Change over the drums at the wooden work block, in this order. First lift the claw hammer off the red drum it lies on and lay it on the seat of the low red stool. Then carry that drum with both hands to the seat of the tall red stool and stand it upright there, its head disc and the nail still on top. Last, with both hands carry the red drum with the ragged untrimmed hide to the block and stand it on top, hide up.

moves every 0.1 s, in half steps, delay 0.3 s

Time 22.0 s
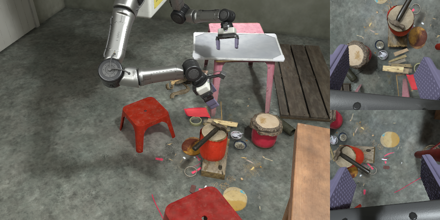C539 R549727546555584500498502400094e442687541 L584739678500580441410526535094e521717755

hold
R500502500 L500502500
R500510500e500510500 L500510500e500510500
R500520500e500520500 L500520500e500522500
R500530500e500532500 L498530501e500532500
R500538500e500538500 L500538500e500538500
R500546500e501544502 L500548500e500542500
R500554500e499548503 L500554500e497544499
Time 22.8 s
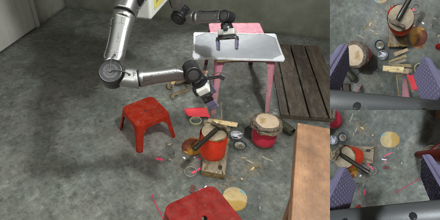C539 R549730546555584500498502400094e442691541 L584742678500581441410526535094e520721755

R500550500e499546503 L500550500e497544499
R498548501e501544502 L500546500e499544498
R500544500e500542500 L500542500e500542500
R500540500e500542500 L500540500e500542500
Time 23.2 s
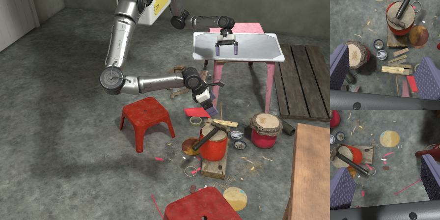C539 R549740546555584500498502400094e442701542 L584752678500581441410526535094e520730755

R500540500e500542500 L500540500e500542500
R500540500e500542500 L500540500e502542499
R500542500e500542500 L500542500e500542500
R500540500e500542500 L500542500e500542500
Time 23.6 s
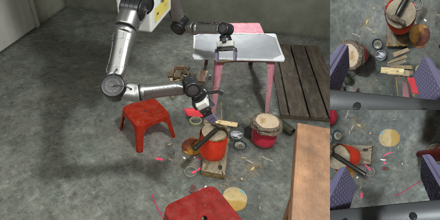C539 R549749546555584500498502400094e442710542 L584761678500581441410526535094e520739755

R500540500e499540498 L500540500e501542502
R500542500e500542500 L500542500e500542500
R500540500e500542500 L500540500e502542499
R500542500e500542500 L500542500e500542500
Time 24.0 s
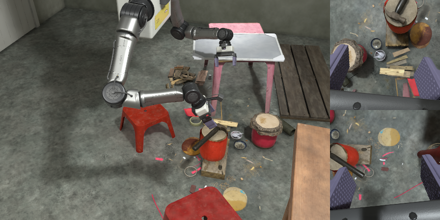C539 R549758546555584500498502400094e442718542 L584770678500580441410526535094e520748755

R500542500e500542500 L500542500e500542500
R500544500e500542500 L500544500e500542500
R500542500e500542500 L500542500e500542500
R500540500e499540498 L500538500e502542499
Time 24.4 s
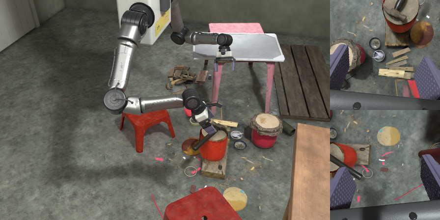C539 R549767546555584500498502400094e442727542 L584779678500580441410526535094e520757755

R500542500e500542500 L500542500e500542500
R500540500e500542500 L500542500e500542500
R500542500e500542500 L500542500e500542500
R500540500e500542500 L500540500e502542499
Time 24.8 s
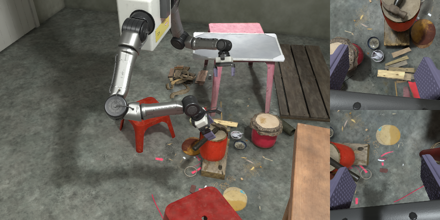C539 R549775546555584500498502400094e442736541 L584787678500581441410526535094e520766755

R500536500e501540497 L500536500e503542501
R500526500e500534496 L500526500e505538501
R500516500e501522497 L500516500e503524501
hold
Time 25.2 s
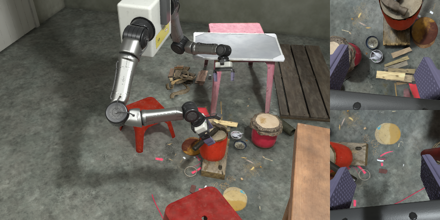C539 R549784546555584500498502400094e442745541 L584796678500581441410526535094e520774755

hold
hold
hold
R500502500
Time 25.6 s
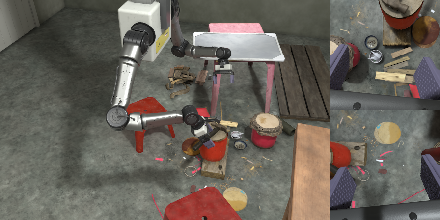C539 R549787546555584500498502400094e442747541 L584799678500580441410526535094e521777755

L500502496
L495504484499502503500
L491508468499504503495
L485514446499506505500
L479518429498508508490
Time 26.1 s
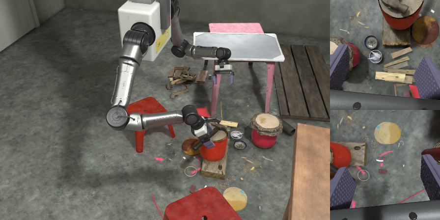C539 R549787546555584500498502400094e442748541 L583799677499580441410525536094e521778754

L475522413495512512500
L473526405495514512494
L473532402495516515500
L476536403494518517492
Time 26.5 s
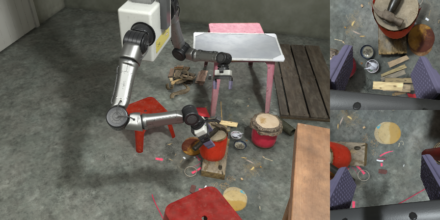C539 R549787546555584500498502400094e442748541 L579803664491579439411521541084e523780744

L479540408493520520500
L481542416493522520491
L489546437492524523500
L498548460492524523495
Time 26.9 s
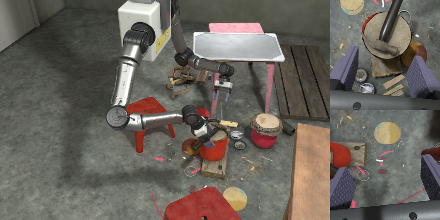C539 R549787546555584500498502400094e442748541 L574810643473574439415512551070e528781728

L504546484495520519500
L502544496496516514500
L497540499498508508500
L492534493
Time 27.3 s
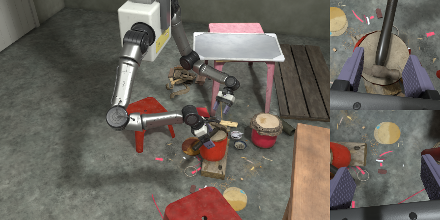C539 R549787546555584500498502400094e442748541 L573820633452565441424502565056e536778715

hold
L496506498
hold
hold
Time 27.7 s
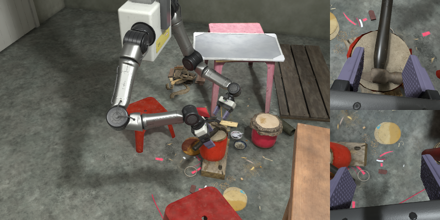C539 R549787546555584500498502400094e442748541 L572826632447563442426500567056e538777711

hold
L499502498
L493510492502500499500
L486520483503500498500
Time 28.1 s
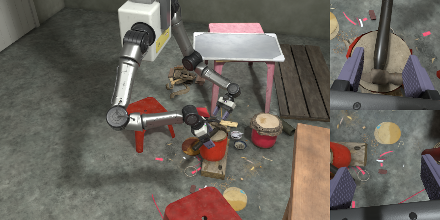C539 R549787546555584500498502400094e442748541 L572826633448563442426500567056e537777712

L477534472504500495500
L470544464504500495500
L469554467504500495500
L474556471504500495500
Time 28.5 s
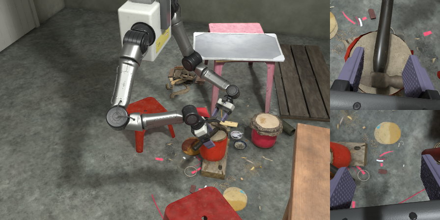C539 R549787546555584500498502400094e442748541 L570831629449565444426500567056e536777709

L484552484
L493544492503500498500
L499534498
L502524499
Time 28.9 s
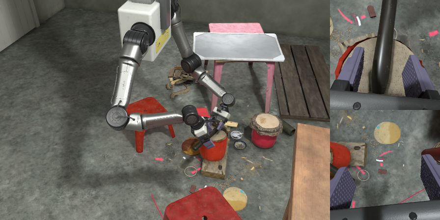C539 R549787546555584500498502400094e442748541 L564842623450568446426500567056e535776701

L500512500
L500504500
hold
L501500502500500500460
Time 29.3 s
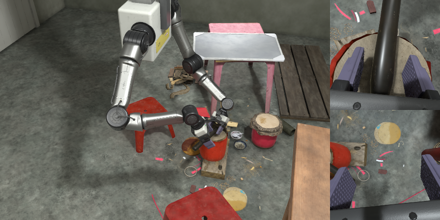C539 R549787546555584500498502400094e442748541 L564847623451568446426500567056e537774697

L500498500500500500460
L500500500500500500460
hold
hold
L500500500500500500460
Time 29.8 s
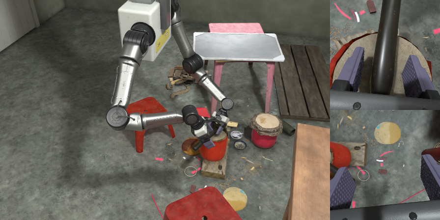C539 R549787546555584500498502400094e442748541 L564847623451568446426500567056e537774698

L500500500500500500460
hold
hold
hold
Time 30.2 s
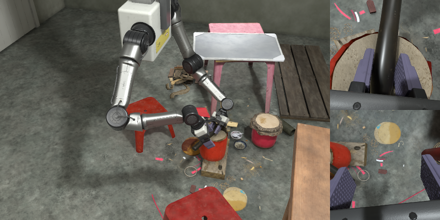C539 R549787546555584500498502400094e442748541 L564847623451568446426500567031e537774697

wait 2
L502490499
L502478499
L500462500
L498454504
L490446510
L484444512
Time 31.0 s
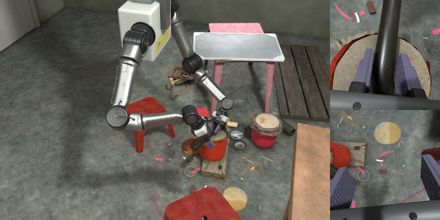C539 R549787546555584500498502400094e442748541 L564845623450568446426500567031e536775700

L481454511
L486466508
L493482504
hold
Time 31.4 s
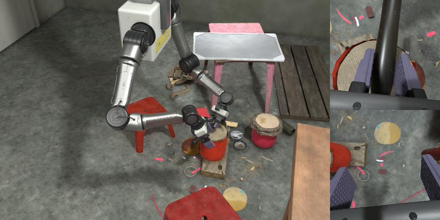C539 R549787546555584501498502400094e442748541 L561834625451568446426500567031e530779708

hold
hold
hold
hold
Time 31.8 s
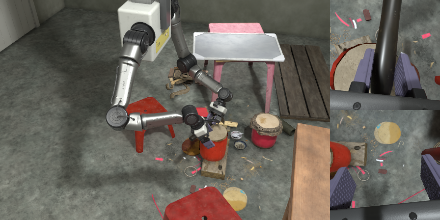C539 R549787546555584500498502400094e442748541 L560831626450568446426500567031e529779709

L487498510
R500500500 L473498521500496500500
R488506507502496499500 L449502539500494500500e451520556
R472514519501492497500 L431504552500492500500
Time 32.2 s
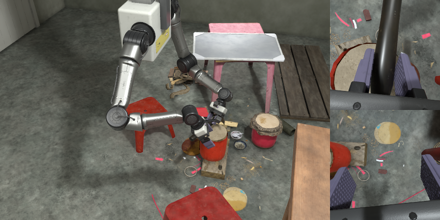C539 R549787546555584500498502400094e442748541 L560831626450568446426500567031e528780710

R449526532501486495500 L414506564500490500500
R435534543502482492500 L409506567500490500500
R423540551502478492500 L406506566500490500500
R424542560504476491500 L408504565500490500500
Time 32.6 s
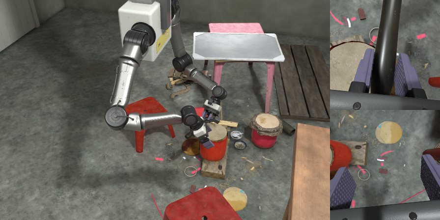C539 R546789548556583503502502400094e436746541 L549831634453568444423500564031e515784723

R426542568504476491500 L411504566500490500500
R428542572504476491500 L409504567500490500500
R430540578504476491500 L409504567500490500500
R432540581505476493500e465482511 L407504568503490501500
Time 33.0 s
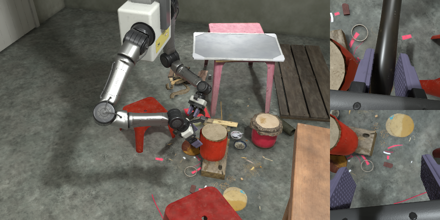C539 R530797559560579514518504402094e422740544 L529833648458568440418500557031e495784739

R435540584505476493500e472490512 L409506567503490501500
R440538583502478492500e475498517 L409506567500490500500
R443538589502478492500 L411504566500490500500
R445536592503478494500 L410504568500490500500
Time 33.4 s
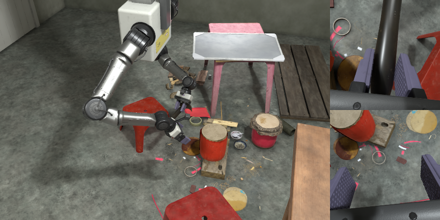C539 R515805576561574527535505407094e414737547 L509834662463568437414500551031e477777754

R446536594505480493500 L410504568500490500500
R448534595505480493500 L409506567500490500500
R451534595502480492500 L409508567502490499500
R456534595502480492500 L413512565503490501500
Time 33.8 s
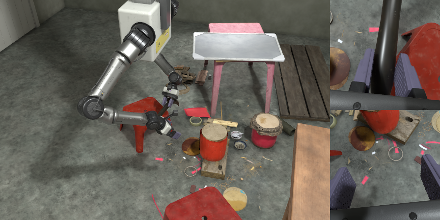C539 R503813594560570538550504413094e409739552 L490835676468568434410500544031e461765767

R458534598503480494500 L419524561501492502500
R460530599503482494500 L429538553500494500500
R463530600503482494500 L447552540502494499500
R462528598503482494500e492536553 L465560527
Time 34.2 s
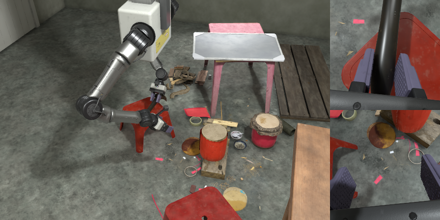C539 R493821615558566548562503421094e407745560 L472838689472568432407500537031e452753775

R466526589502484496500e492532553 L484556512
R473522578502486496500e496528544 L496546505
R481516559502490496500e503522529 L499532503
R488512539501494497500e504514519 L501522502
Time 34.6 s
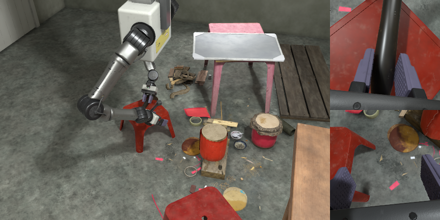C539 R484827635555562556571501430094e405752570 L461849696475568431406500534031e454754775

R493506520e503506510 L500510500
R497502506500498500500e504502502
hold
R499500498
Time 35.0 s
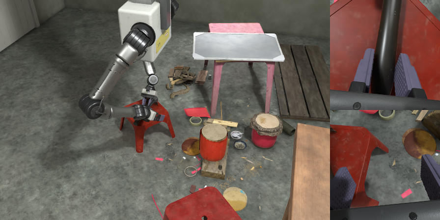C539 R481830647552560560576500435094e406756575 L461856697475568432406500534031e456757773

L501500502500498500527
L501500502
L501500502500500500500
hold
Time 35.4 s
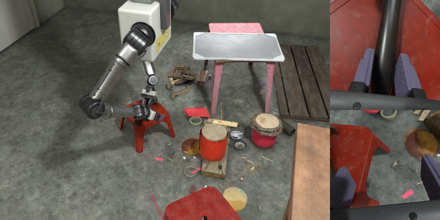C539 R480830647552560561576500435094e406756575 L461856697475568432406500534031e456757772

hold
L500500500
L500498500
L500484500
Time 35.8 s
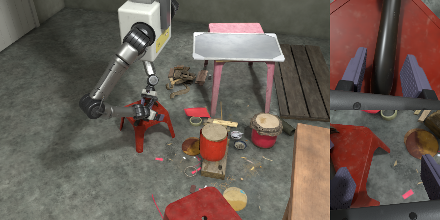C539 R480830647552560561576500435094e406756575 L461856697475568431406500534058e456757773

L500464500
L501438502
L507420500498496501510
L536424495496488500500
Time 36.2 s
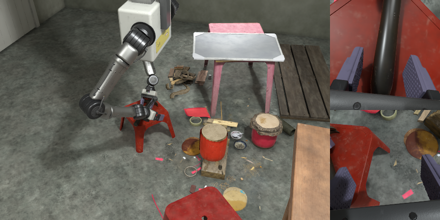C539 R480830647552560561576500435094e406756575 L461854697475568431406500534058e455755774

L571438487494478501522
L600456481491470501500
L611466477489466502529
L605474481491468501500
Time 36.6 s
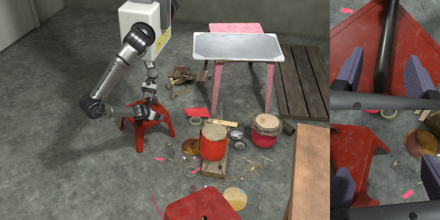C539 R480830647552560561576500435094e406756575 L466839696479567429404500529058e452748780

L589478483491472501515
L567484489494478501500
L546490492496486500500
L523494496497492499500
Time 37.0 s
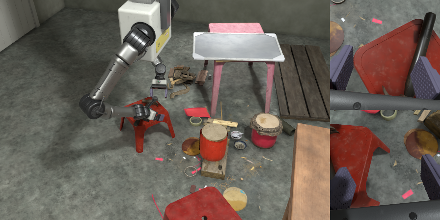C539 R481830647552560561576500435094e406756575 L488832692495562422400500506092e453750779

L508498498
hold
hold
B501500498
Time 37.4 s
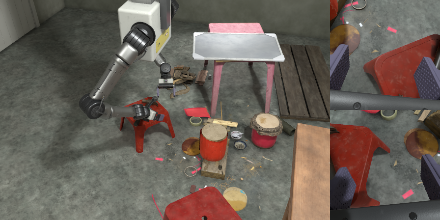C539 R480830647552560561576500435094e406756575 L496830691502560420400500497094e454752778

L500500500 B503500493
B507500485
B511500477
B514500469
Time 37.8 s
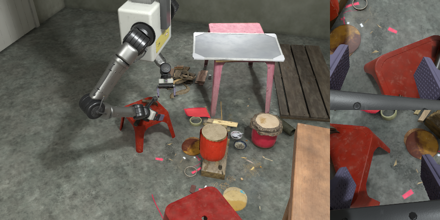C539 R480830647552560560576500435094e405756575 L496830691502560420400500497094e455752777

B518501461
B522502453
B526502446
B529504440
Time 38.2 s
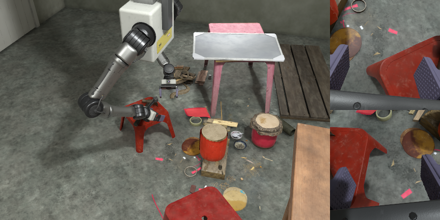C539 R483830645556560556571500429094e403756580 L502830687496560420400500505094e469752777

B532506435
B535508430
B538510425
B540513421
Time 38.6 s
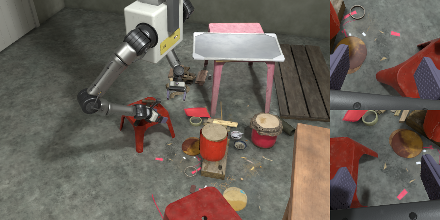C539 R489830640565560547559500419094e400756590 L515830679483560422402500521094e499752773

B542516418
B542520416
B541523414
B541525413
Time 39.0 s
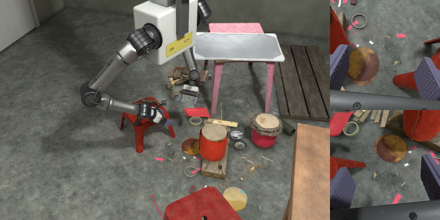C539 R499830635573560531539500408094e401756606 L533830668467560427409500542094e539752762

B539527414
B536530415
B533531416
B531532418
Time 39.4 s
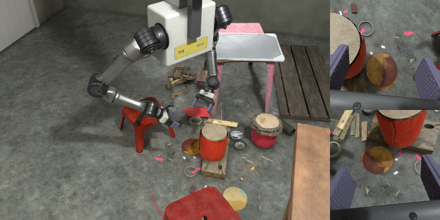C539 R512830631579560512515500401094e410756627 L553830654450560438422500563094e583752744

B527532421
B523531426
B519530430
B516528435
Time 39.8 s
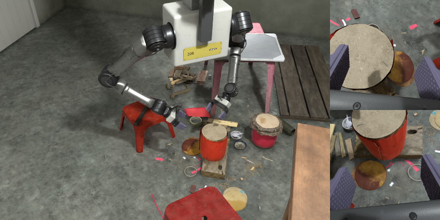C539 R525830627580560493491500400094e425756649 L569830640436560452440500580094e620752721

B514525441
B511523448
B508520455
B506516462
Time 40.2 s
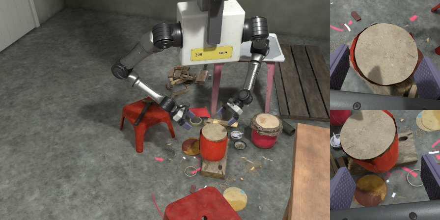C539 R535830626576560477471500404094e440756667 L581830629428560466457500590094e646752700

B504513469
B502510477
B502506485
hold
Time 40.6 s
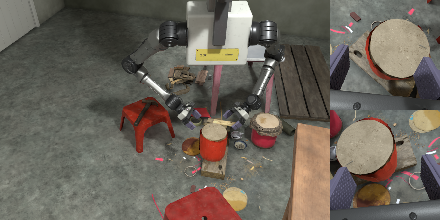C539 R541830625573560467459500409094e451756678 L587830623424560475469500595094e659752687

hold
hold
hold
hold
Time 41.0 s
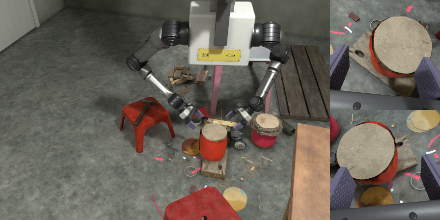C539 R542830625572560465456500410094e454756680 L589830621423560478472500596094e662752683

hold
hold
hold
hold
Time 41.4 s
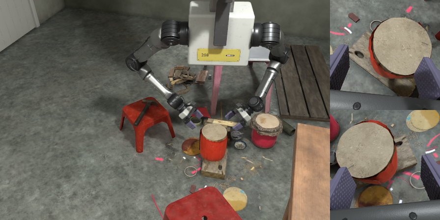C539 R542830626572560465456500410094e454756680 L588830622423560478472500596094e662752684

hold
hold
R501512513502498503500 L507512512501502495500
R500528528505496509500 L512528525503504489500
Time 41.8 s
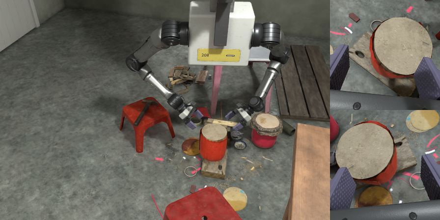C539 R542830626572560465456500410094e454756680 L588830621423560478472500596094e662752684

R500548548507494517500e542502540 L522550545504508484500
R499566563510494522500e559504549 L527566558506510478500
R503580561509494520500e559512535 L525580555504508479500
R502586543506496515500e547522505 L520586542504506484500
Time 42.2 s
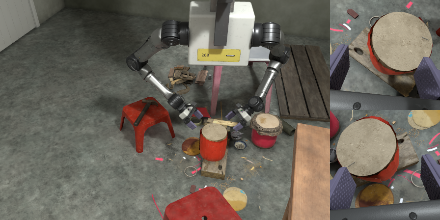C539 R542834629570564467458500409094e457756684 L590834625426564480474500597094e661751684

R498586517e526534473 L509586516
R496582500502498503500e509542448 L502582499500502496500
R497580495 L499580494
R501576497 L497578499
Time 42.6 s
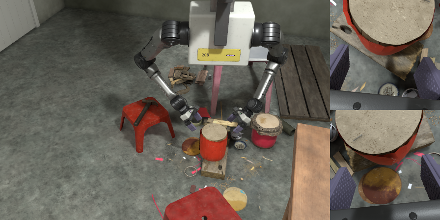C539 R542851641562574474461500408094e467760686 L595851636434574486480500598094e658756682

R511564498 L491564501
R519548493 L479546500
R523526491 L475526496
R522510490 L475512493
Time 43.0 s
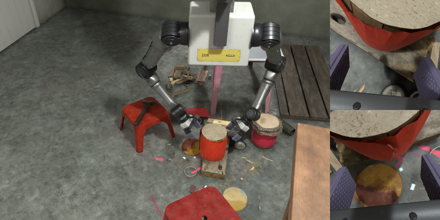C539 R542867640562574474462500408094e468769671 L594867634434574486480501598094e652765673

R514502496 L485502497
R507500500
hold
hold
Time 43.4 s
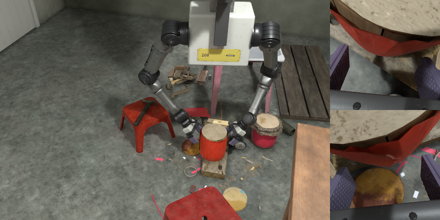C539 R547872638562574474462500408094e473773668 L589872633434574486480501598094e648768671

R501500497 L499500498
R509500495 L492500498
R519500496 L483500498
R522500499 L479500500
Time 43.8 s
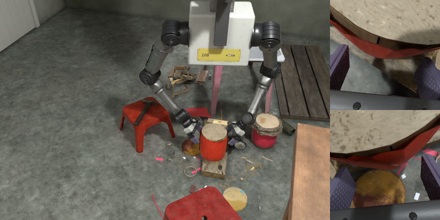C539 R547872638562574475462500408094e473773669 L589872634434574486480500598094e648768671

R522500499 L480500502
R524498498 L476500502501500502500
R527498498 L472500504
R530498499 L470500504
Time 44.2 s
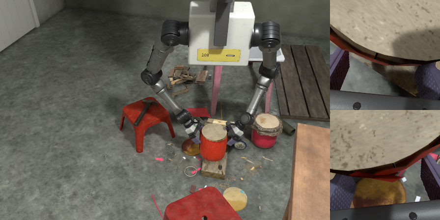C539 R550872637561575474461500408094e476773670 L587872633435575486480501598094e647768671

R531496498 L470498504
R531492498 L470494504
R531486498 L468488505
R533474497 L469476502
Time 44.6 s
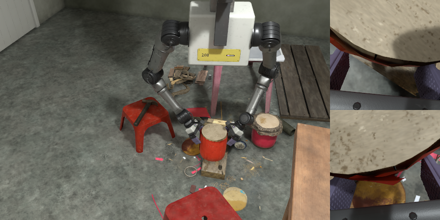C539 R550872637560575474461500408094e477773672 L587872633435575486480501598094e646768672

R532464495 L468468500
R532456488 L469458495
R531452482 L467454487
R530452471 L466454478
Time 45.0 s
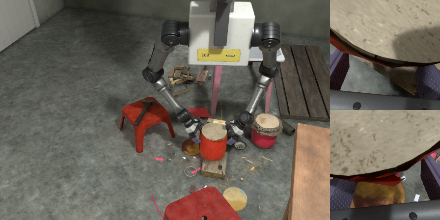C539 R549870637560576474461500408094e477771676 L586869633436575486480501598094e648766674

R528456465 L467460471
R528466468 L468468472
R527474475 L468478481
R530484487 L470486492
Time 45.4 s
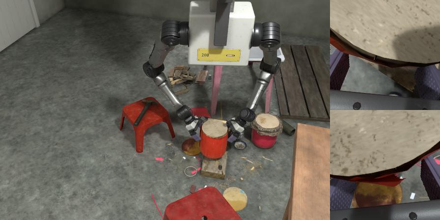C539 R549861634560576475461500408094e478768682 L586861630436576486479500598094e648763678

hold
hold
hold
hold
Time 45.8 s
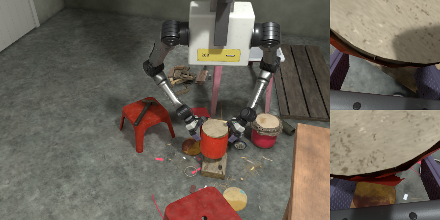C539 R549858629560576474461500408094e478767683 L586857626436575486480501598094e648763678

R529494495
R527488491 L468492497
R526482485 L469484490
R524474477 L467476482
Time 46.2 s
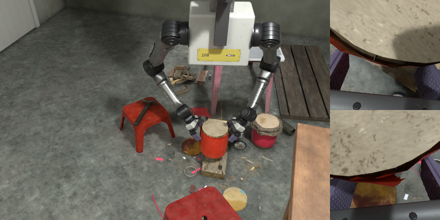C539 R549858630560576474461500408094e478767683 L586857626436575486480501598094e648763678

R523466468 L466468473
R520458458 L463460464
R520450451 L463454457
R516442444 L461444449
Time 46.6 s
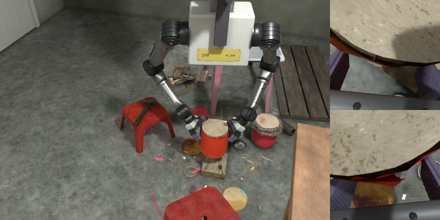C539 R548855627560576474461500408094e477767684 L585854623436575486480500598094e647763679

R515436438 L460438442
R514432432 L458434436
R513430430 L459432434
R512428428 L461430433
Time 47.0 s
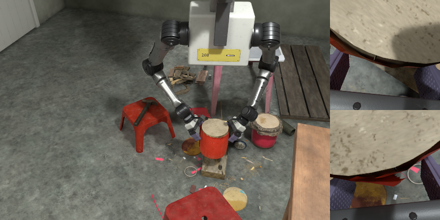C539 R546845617560576474461500408094e476766683 L583844613436576486480500598094e645764679

R513428430 L462430434
R513430430 L462432434
R511430431 L462432434
R511430431 L462432434
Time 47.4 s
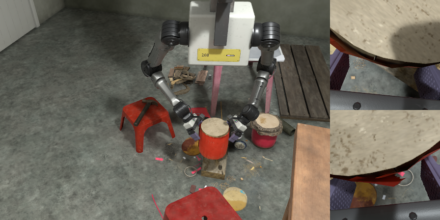C539 R544831603560576474461500408094e474768679 L581831599436576486480500598094e642768674

R510430429 L462430434
R510428429 L462430434
R508428430 L462430434
R509430432 L464432433
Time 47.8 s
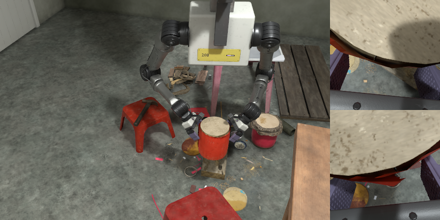C539 R541817589560576474461500408094e472772670 L578817586436576486480500598094e638774666

R509430432 L465432435
R511430431 L465430435
R509430432 L465432435
R508430430 L464432433
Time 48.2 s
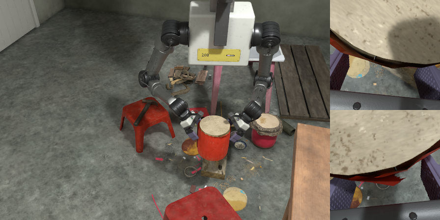C539 R538804575560576474461500408094e471776656 L575803572436575486480500598094e634780652

R508430430 L464432433
R508430430 L464432433
R508434430 L464434433
R507438429 L464438430
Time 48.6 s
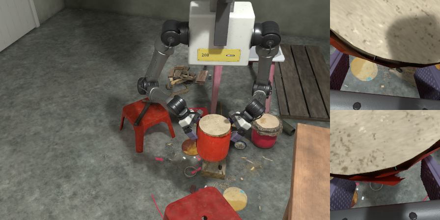C539 R536790562560576474461500408094e470778640 L573790558436575486479500598094e628784633

R508442426 L463442429
R506448423 L463448424
R507454420 L462454423
R506460418 L461460421
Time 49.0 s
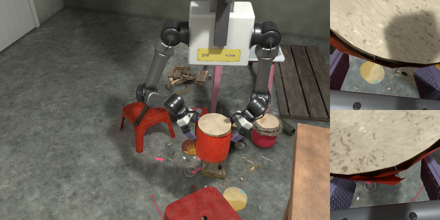C539 R533777547560576474461500408094e469777621 L570777544436575487479500598094e622784613

R506466418 L463466420
R505472416 L462474418
R506480415 L462480418
R506486415 L462486418
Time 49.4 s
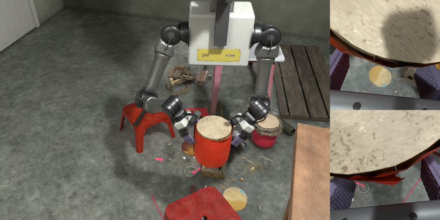C539 R529768531560576475461500408094e470772604 L566768527435575487479500598094e616780595

R506490415 L462490418
R506494415 L459494417
R506498415 L459498417
R506500415 L460500419
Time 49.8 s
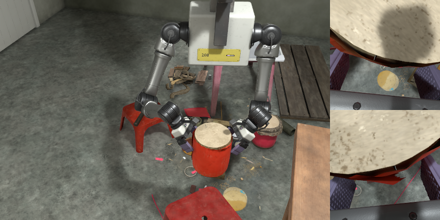C539 R526765513560576475461500408094e471766591 L563765510435575487479500598094e613773580

R508500414 L460500419
R508500414 L460500419
R510500413 L457500418
R511500415 L457500418
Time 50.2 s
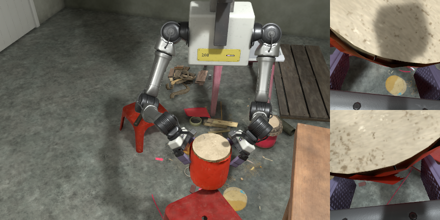C539 R523765496561575475461501408094e473759579 L559765492435575487479499598094e610764567

R511498415 L456498419
R513502419 L458502423
R515506426 L460506431
R519518445 L462518450
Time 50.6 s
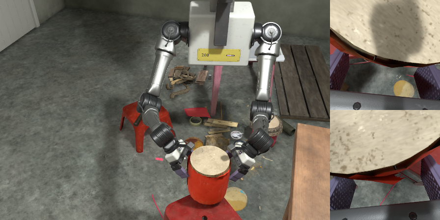C539 R519766478561575475460501408094e477749566 L556766475435575487480499598094e606752555

R522528466 L465526472
R526530485 L469530490
R530524496 L470524501
R531518498 L470518504
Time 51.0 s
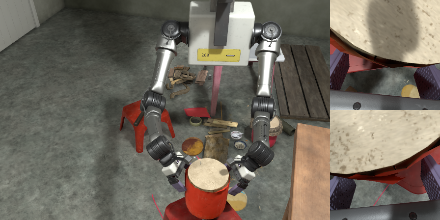C539 R517769465560575474460501408094e483740558 L553769461435575487480500598094e604740546

R532512495 L469512502
R532506495 L470508504
hold
L471508510
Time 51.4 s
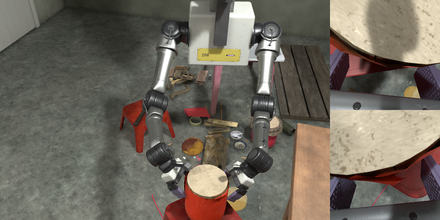C539 R516774464560575474460500408094e484740557 L553773460435575486480500598094e603738545

hold
hold
R518508508502496503500 L487508510502502496500
R501508509504496507500 L505508509504502491500
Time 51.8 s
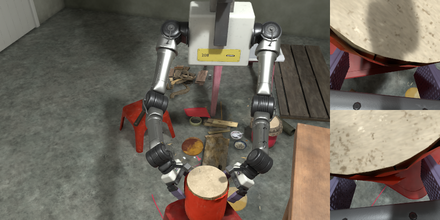C539 R516774463561575473460500408094e484739557 L553773459435575486480501598094e603738545

R480508514507496512500 L526510508504500486500
R462508522506498515500 L543510514504500484500
R469502546504500511500 L539504540503500489500
R487500573 L523500568501500495500
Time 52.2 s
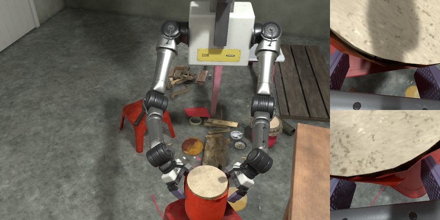C539 R516774464558577475461500408094e483739557 L554774460438577487480500598094e604738545

R502502598501498502500e450572577 L513504599
R508504613e454570584 L509504615
R512502616e456562588 L511504619
R511500614e458550587 L511502614
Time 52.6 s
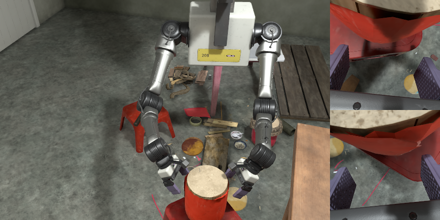C539 R511774474553582477461499408094e473749568 L561774469444582488480501598094e609753555

R510502610e461544588 L510504612
R509508611e463538588 L510508612501502502500
R510518612501498497500e467534591 L511518614502504503500
R510526612501494495500e471532593 L511528614500506504500
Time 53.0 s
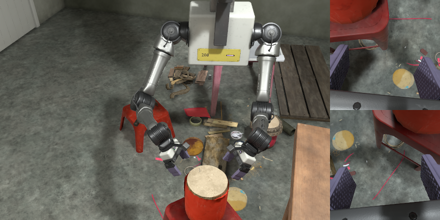C539 R513775499553582477462499408094e464760586 L563775493444582488479501598094e612769574

R510542605499492491500 L511542607501508506500
R508554597498490489500 L511556600501510509500e531536602
R507562593498490489500 L510564593500510512500e534528603
R508564590497490490500 L512566592500510512500
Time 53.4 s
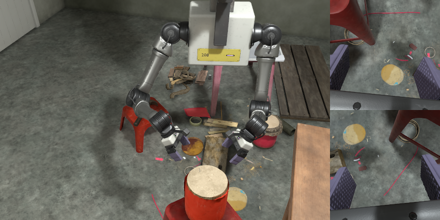C539 R515779522555581479464500407094e458767606 L565779517442580489482500598094e616780594

R507568593497488490500 L512566592502510511500
R507566593498488489500 L512566592502512511500
R506566591498490489500e494500589 L509566592499512510500
R505566589498490489500e497498587 L511566591499510510500
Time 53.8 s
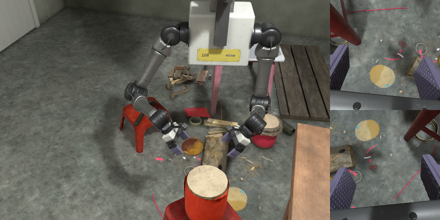C539 R516792541562576481471500404094e454770626 L567792536435576493489499599094e623784615

R506566591498488489500e499492582 L512566592500510512500
R507566593497488490500 L514566591500510512500
R507566593497490490500 L514566591499510510500
R506566591498490489500 L511566591501510509500
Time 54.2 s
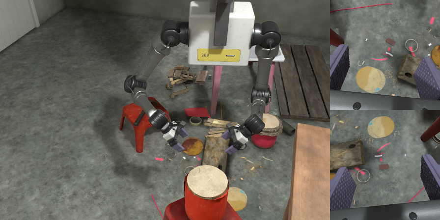C539 R517806560569571485478501402094e453769644 L569806556429571498497499600094e629784636

R504560583499490491500 L510560585501510509500
R503552572498490492500 L510552573501508509500
R503542556499492494500 L509542555500506507500
R502530540500496496500e511500526 L507530540500504504500
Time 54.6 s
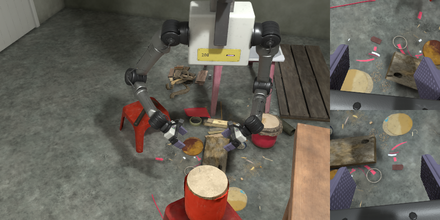C539 R519820580575565490486501401094e453766658 L572820575424565504504499600094e634780651

R503516521499498498500e509502516 L503516521
L501506506500502500500
hold
hold
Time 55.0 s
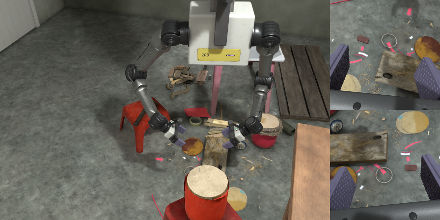C539 R519828591578562493491500400094e454765663 L573828586421561507508500600094e637778657

hold
hold
hold
B500500503
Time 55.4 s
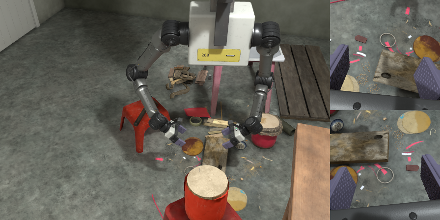C539 R519828591578562493491500400094e454765663 L573828586421562507509500600094e637778657

B500500508
B500501513
B500501518
B500501523
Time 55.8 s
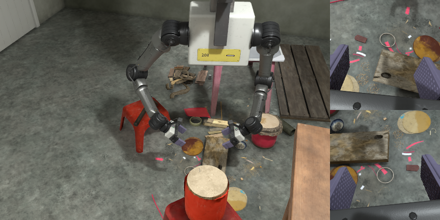C539 R520828591578562493491500400094e454765662 L574828587422562507508500600094e637778658

B500501527
B501502532
B501502536
B501503541
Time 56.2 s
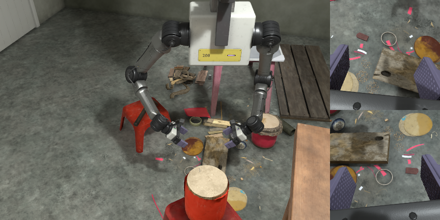C539 R523828589578562498497500400094e453765655 L577828587421562502503500600094e636778662

B501503545
L501500502 B501503549
B502504552
B502504556
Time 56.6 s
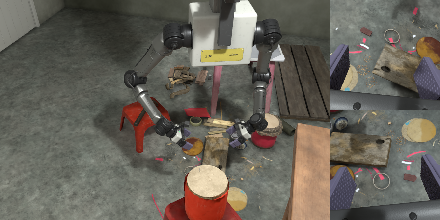C539 R530828584578562506508500400094e454765642 L584828588421562494492500600094e634778670

B503505561
B503505565
B504505567
B504505571
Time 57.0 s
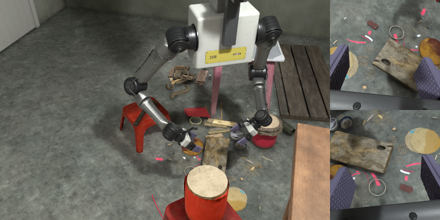C539 R540828579576562518523500403094e456765623 L593828591423562481476500597094e630778680

B505506574
B506507577
B507507578
B507506580
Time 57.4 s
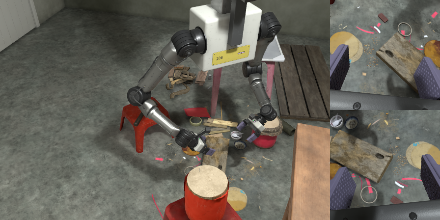C539 R556828574571562533542500409094e465765599 L605828596429562466457500590094e622778691

B508506583
B509506585
B510506587
B510505588
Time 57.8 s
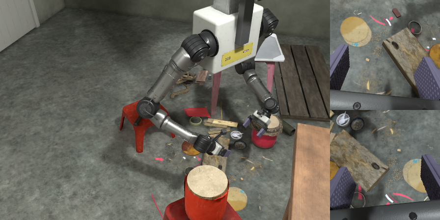C539 R575828571562562549562500422094e480765575 L617828604438562451438500578094e613778700

B511505589
B512504589
B512503590
B512503590
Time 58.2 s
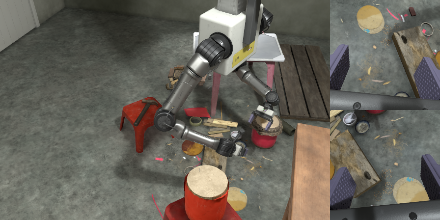C539 R596828572547562563580500440094e504765551 L628828615453562437420500560094e600778707

B512502590
B513501590
B513500590
B512499589
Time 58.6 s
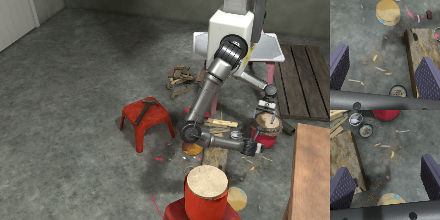C539 R616828577529562573593500463094e533765533 L637828627471562427407500537094e585778708

B511499588
B511498587
B510497585
B510497583
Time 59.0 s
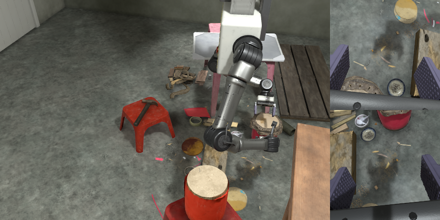C539 R635828586509562578599500488094e565765522 L642828639491562422401500512094e571778704

B509497581
B508496580
B507496577
B507496574
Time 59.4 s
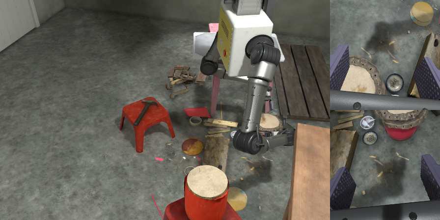C539 R649828597490562578599500513094e597765518 L642828651510562422401500487094e557778696

B506496571
B505496568
B504496565
B504496561
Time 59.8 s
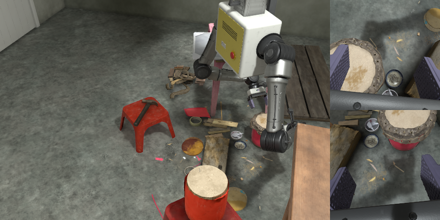C539 R658828610473562574594500535094e624765521 L639828660527562426406500465094e547778686

B503497558
B503497554
B502497550
B502497545
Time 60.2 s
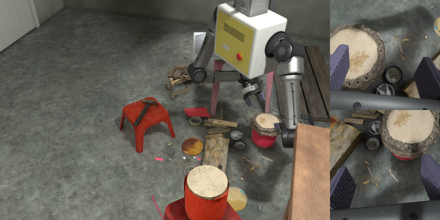C539 R663828621460562567586500551094e645765527 L635828667541562432414500448094e540778675

B501498541
B501499537
B501499533
B501499528
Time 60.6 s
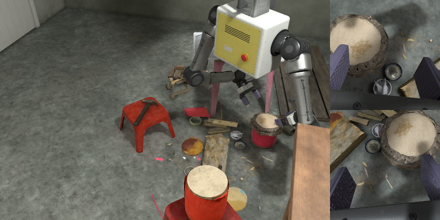C539 R664828630451562561578500563094e660765534 L630828672550562439423500437094e535778667

B500499523
B500499519
B501499514
B501499509
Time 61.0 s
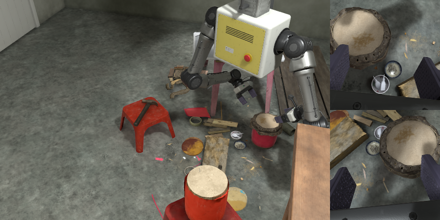C539 R664828636445562556571500570094e668765539 L627828674555562444429500430094e532778661

hold
hold
hold
R507514500499500498500 L503514505501500502500
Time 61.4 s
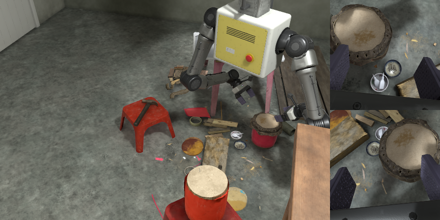C539 R665828638443562554569500573094e671765541 L625828675557562446431500427094e532778659

R518532503495502496500 L509532516505502504500
R533554509491502492500 L518554531509502508500
R546572512489502488500 L524572542511502512500
R555588512488504486500 L530586547512504514500
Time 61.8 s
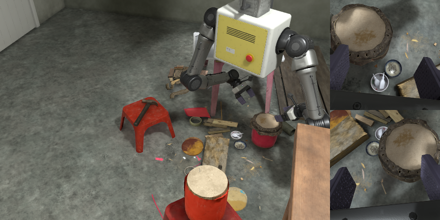C539 R665830638444563554569500572094e671766543 L626830675557562446431500427094e534779660

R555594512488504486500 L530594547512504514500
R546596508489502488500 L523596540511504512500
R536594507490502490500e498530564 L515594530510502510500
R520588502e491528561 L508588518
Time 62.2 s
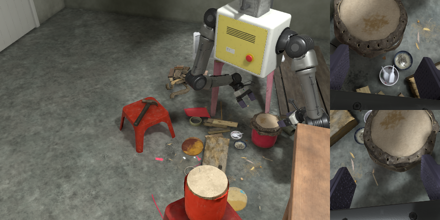C539 R675846640450571550571500571094e674772553 L631846684550571450429500429094e545783669

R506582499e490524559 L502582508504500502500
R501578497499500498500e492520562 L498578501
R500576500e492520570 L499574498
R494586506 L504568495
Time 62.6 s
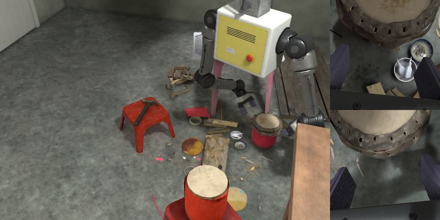C539 R682865641455576546571500570094e673778566 L634865690545576453428499430094e557785675

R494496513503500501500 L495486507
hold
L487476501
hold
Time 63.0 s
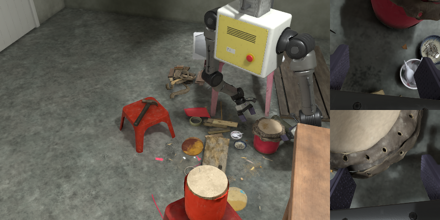C539 R682871641452575545571503570094e674779571 L636879689545576454428500430094e565785678

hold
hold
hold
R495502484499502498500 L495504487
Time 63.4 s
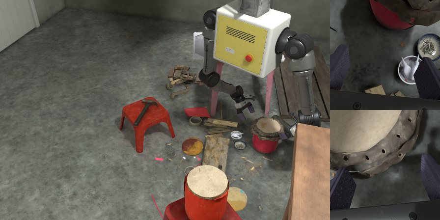C539 R681870641451574546571504571094e674778570 L634874689545577454428500430094e561785677

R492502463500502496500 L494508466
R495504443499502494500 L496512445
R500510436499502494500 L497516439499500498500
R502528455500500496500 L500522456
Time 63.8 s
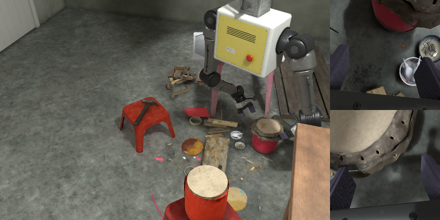C539 R681869641452575546571503570094e673778567 L634874689545577454428500430094e561785675

R499548482501500497500 L502528480
R494554510 L507528496
R485550522 L511522496
R478530526 L521514481
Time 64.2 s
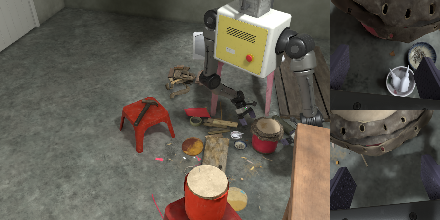C539 R681874629455577546572501570094e671777565 L634878677545576453428500430094e563785672

R472512523 L527508466
R475504517 L527502466
R481502515 L521500476
R490500515 L511500491
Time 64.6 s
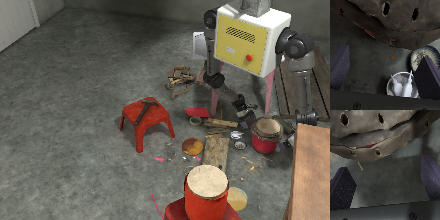C539 R677882634455576547572500570094e669780574 L637882675545576454428500430094e570785672

hold
R499500503 L499500503
hold
hold
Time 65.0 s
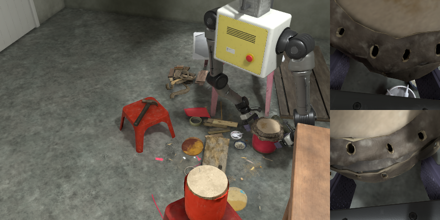C539 R674882637455577546572500569094e668781575 L641882671545576454428500430094e572784671

hold
hold
R500500500 L498500501
hold
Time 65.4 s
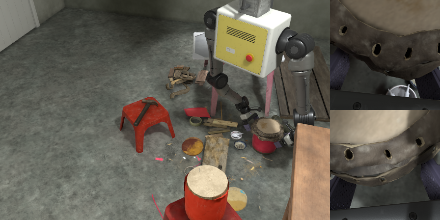C539 R674882636455577546572500569094e668781575 L640882671545576454428500430094e572784671

hold
hold
hold
R498500504 L503500498
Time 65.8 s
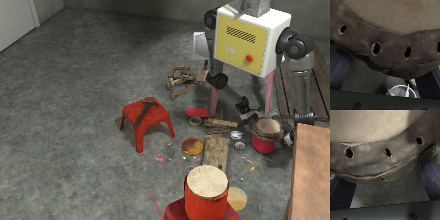C539 R674882636455577546572500569094e668781575 L640882671545576454428500430094e572784670

R490502510 L509500492
R482502517 L515502487
R482500517 L515502482
R483498519 L513500479
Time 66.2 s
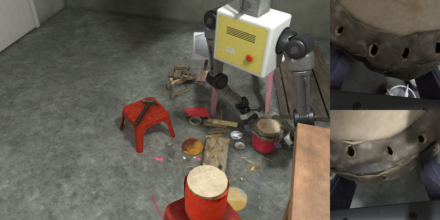C539 R674882637455577546572500569094e668781575 L641882670545576454428500430094e572784670

R484498521 L515496478500504500500
R488498523 L513496479
R489498525 L514498480
R489496525 L514496480
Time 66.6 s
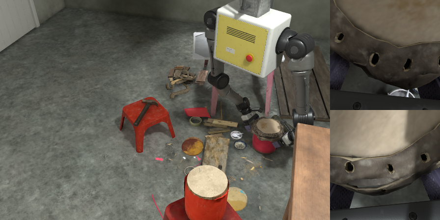C539 R671883637455577546571500570094e667781575 L642883670546576455430500428094e574784670

R489490525500502500500 L515490478
R488482523 L515482475
R485474522 L515474475
R483468522 L515466475
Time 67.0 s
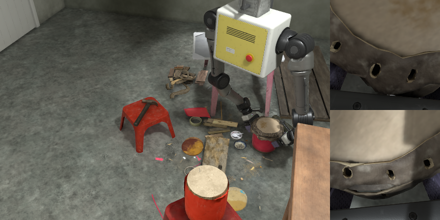C539 R671882639455577546571500570094e667781575 L643882669546576454430500429094e574784669

R479460524 L514458476
R475450521 L512450477
R471444522 L508442474
R469444518 L506440474
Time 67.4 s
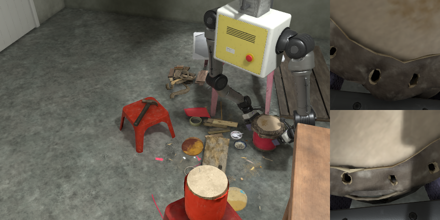C539 R671877639456577546571499570094e668779568 L643877668545577454429499429094e568784666

R469448518 L506444471
R471456517 L508454474
R474468519 L512466477
R478480522 L516478479
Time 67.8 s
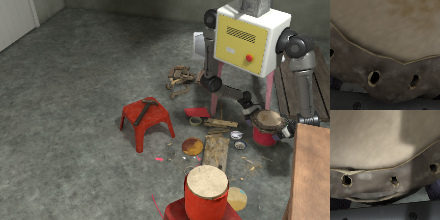C539 R668866639456577546572499570094e668776559 L641866668545577454429499429094e559783660

R480490521
R480496521
hold
hold
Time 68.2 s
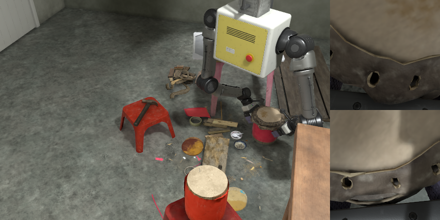C539 R667860638456577547572499569094e669774555 L640861667545577454429499429094e556783658

R476498518 L514496476
R468500516 L507496475
R457500513 L497496471
R446500510 L486498469
R435500508 L474498464
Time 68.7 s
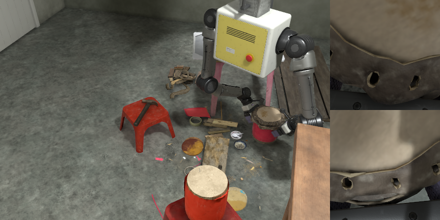C539 R667860638457577547572499569094e668774555 L639860667545577454429499429094e555783658

R425502502 L462500462
R416502498 L452500461
R408502493 L442500460
R399502489 L429500458
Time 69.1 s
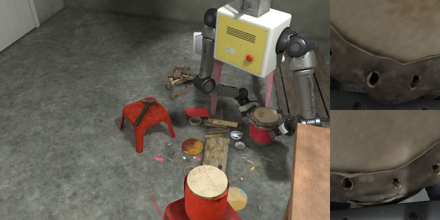C539 R660860636457577547572499569094e664773552 L632861665545577454429499429094e548781655

R391504487 L418502458
R384504484 L408502456
R382504480 L403502457
R383502478 L402502458
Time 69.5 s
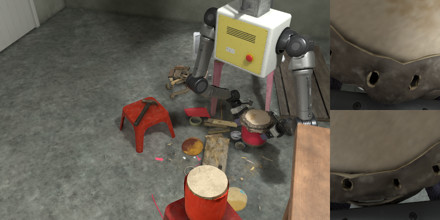C539 R644861631457577547572499569094e655772548 L616861660545577454429499429094e534777651

R386502476 L402502458
R388502475 L401502460
R390502474 L400504463
R394502476 L399504466
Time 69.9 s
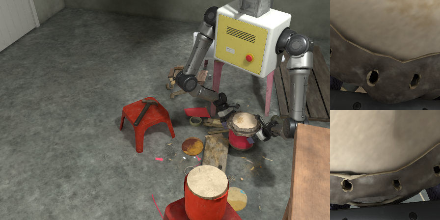C539 R622862625456577547572499569094e643770544 L595862653545576454429500429094e520769648

R400502475 L404504470
R411504478 L413504474
R424506481 L426508476
R442516487 L447518480
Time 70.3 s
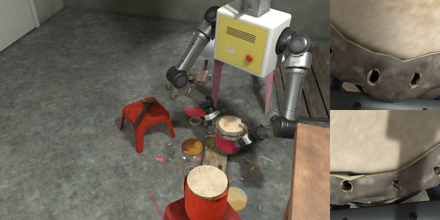C539 R601863619456577547572499569094e631767543 L574863647545576454429500429094e508761647

R459526496 L469528483
R475528505 L490532487
R484524512 L506526487
R487520517 L514520485
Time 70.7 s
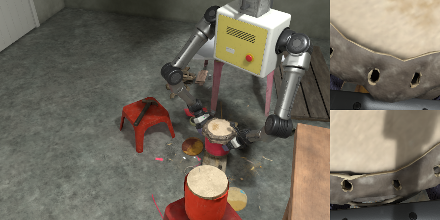C539 R587866614456577546572499569094e626768545 L559866643545576454429500430094e505759647

R482514517 L517516481
R481508518 L516510479
L515504478
hold
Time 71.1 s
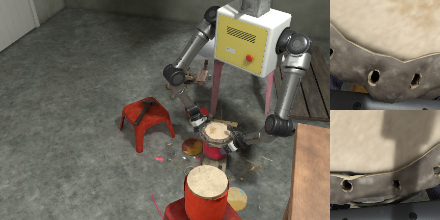C539 R586872614456577547572499569094e629771549 L558871643545577454429500430094e508761648

hold
R491500508 L508500491
R501500495 L497500502
R519500477 L481500518
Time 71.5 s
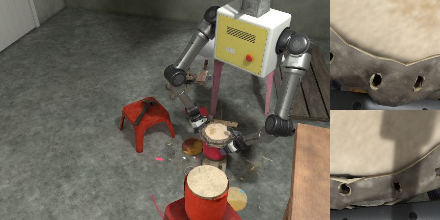C539 R585872614457577546572499569094e628771550 L558872642545577454429500430094e509762648

R538500462 L465500539
R551488457 L458488552
R554472462501500502500 L463474556499500498500
R547446482503500505500 L481446550496500498500
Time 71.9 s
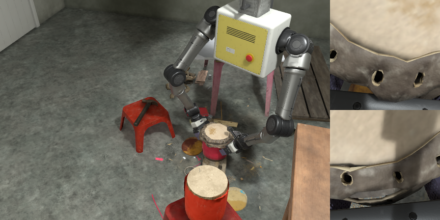C539 R588872611456577546572500569094e634771547 L555872645545576454428500430094e507761650

R539424503506500506500 L501424541495500496500
R534412515506500506500 L513412539494500494500
R532414516505500504500 L516412535494500494500
R530424515505500504500 L515424530494500494500
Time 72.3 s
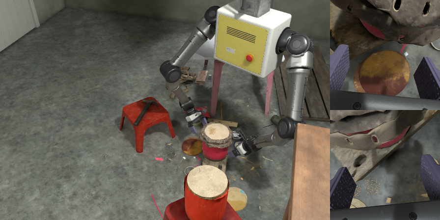C539 R598864606454575547572500570094e642764536 L550864655546575452428500430094e498755655

R524438514505500504500 L512438525
R518454511504500502500 L510454517498500497500
R511470507 L507470512498500497500
R504486502 L501486506
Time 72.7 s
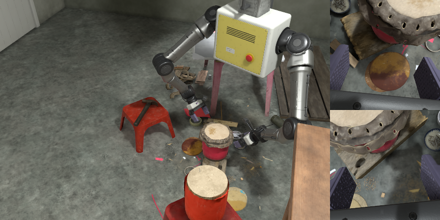C539 R604847609451572549572500570094e643757528 L552848662548572450428500430094e490747659

hold
hold
L502500499
hold
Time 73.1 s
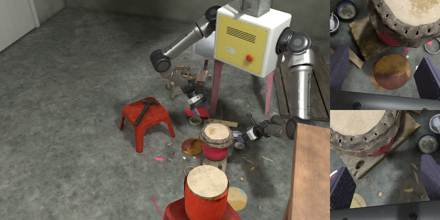C539 R607842610451571550572500570094e644756526 L553842664549571449428500430094e489745660

hold
R501500502 L501500502
hold
hold
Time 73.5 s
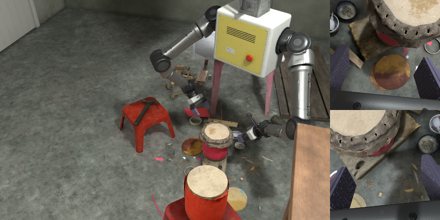C539 R607842610451571550572500570094e644756527 L554842664550570449428500430094e489745660

hold
hold
R498500501
hold
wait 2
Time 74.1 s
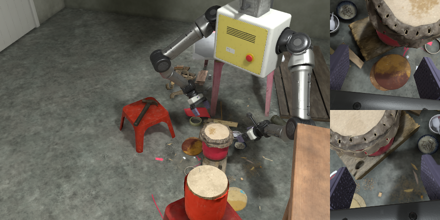C539 R607842610451571550572500570094e643756527 L554842665550570449428500430094e489745660

hold
hold
hold
hold
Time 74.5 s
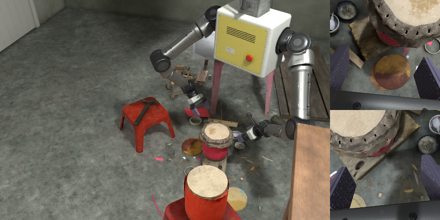C539 R607842610451571550572500570094e643756527 L554842665549570449428500430094e489745660

hold
hold
hold
hold
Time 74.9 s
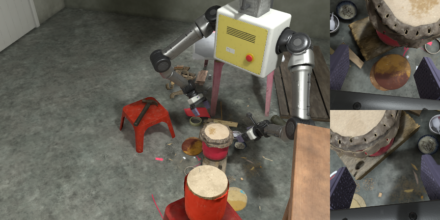C539 R606842610451571550572500570094e643756527 L554842665549570449428500430094e489745660

done
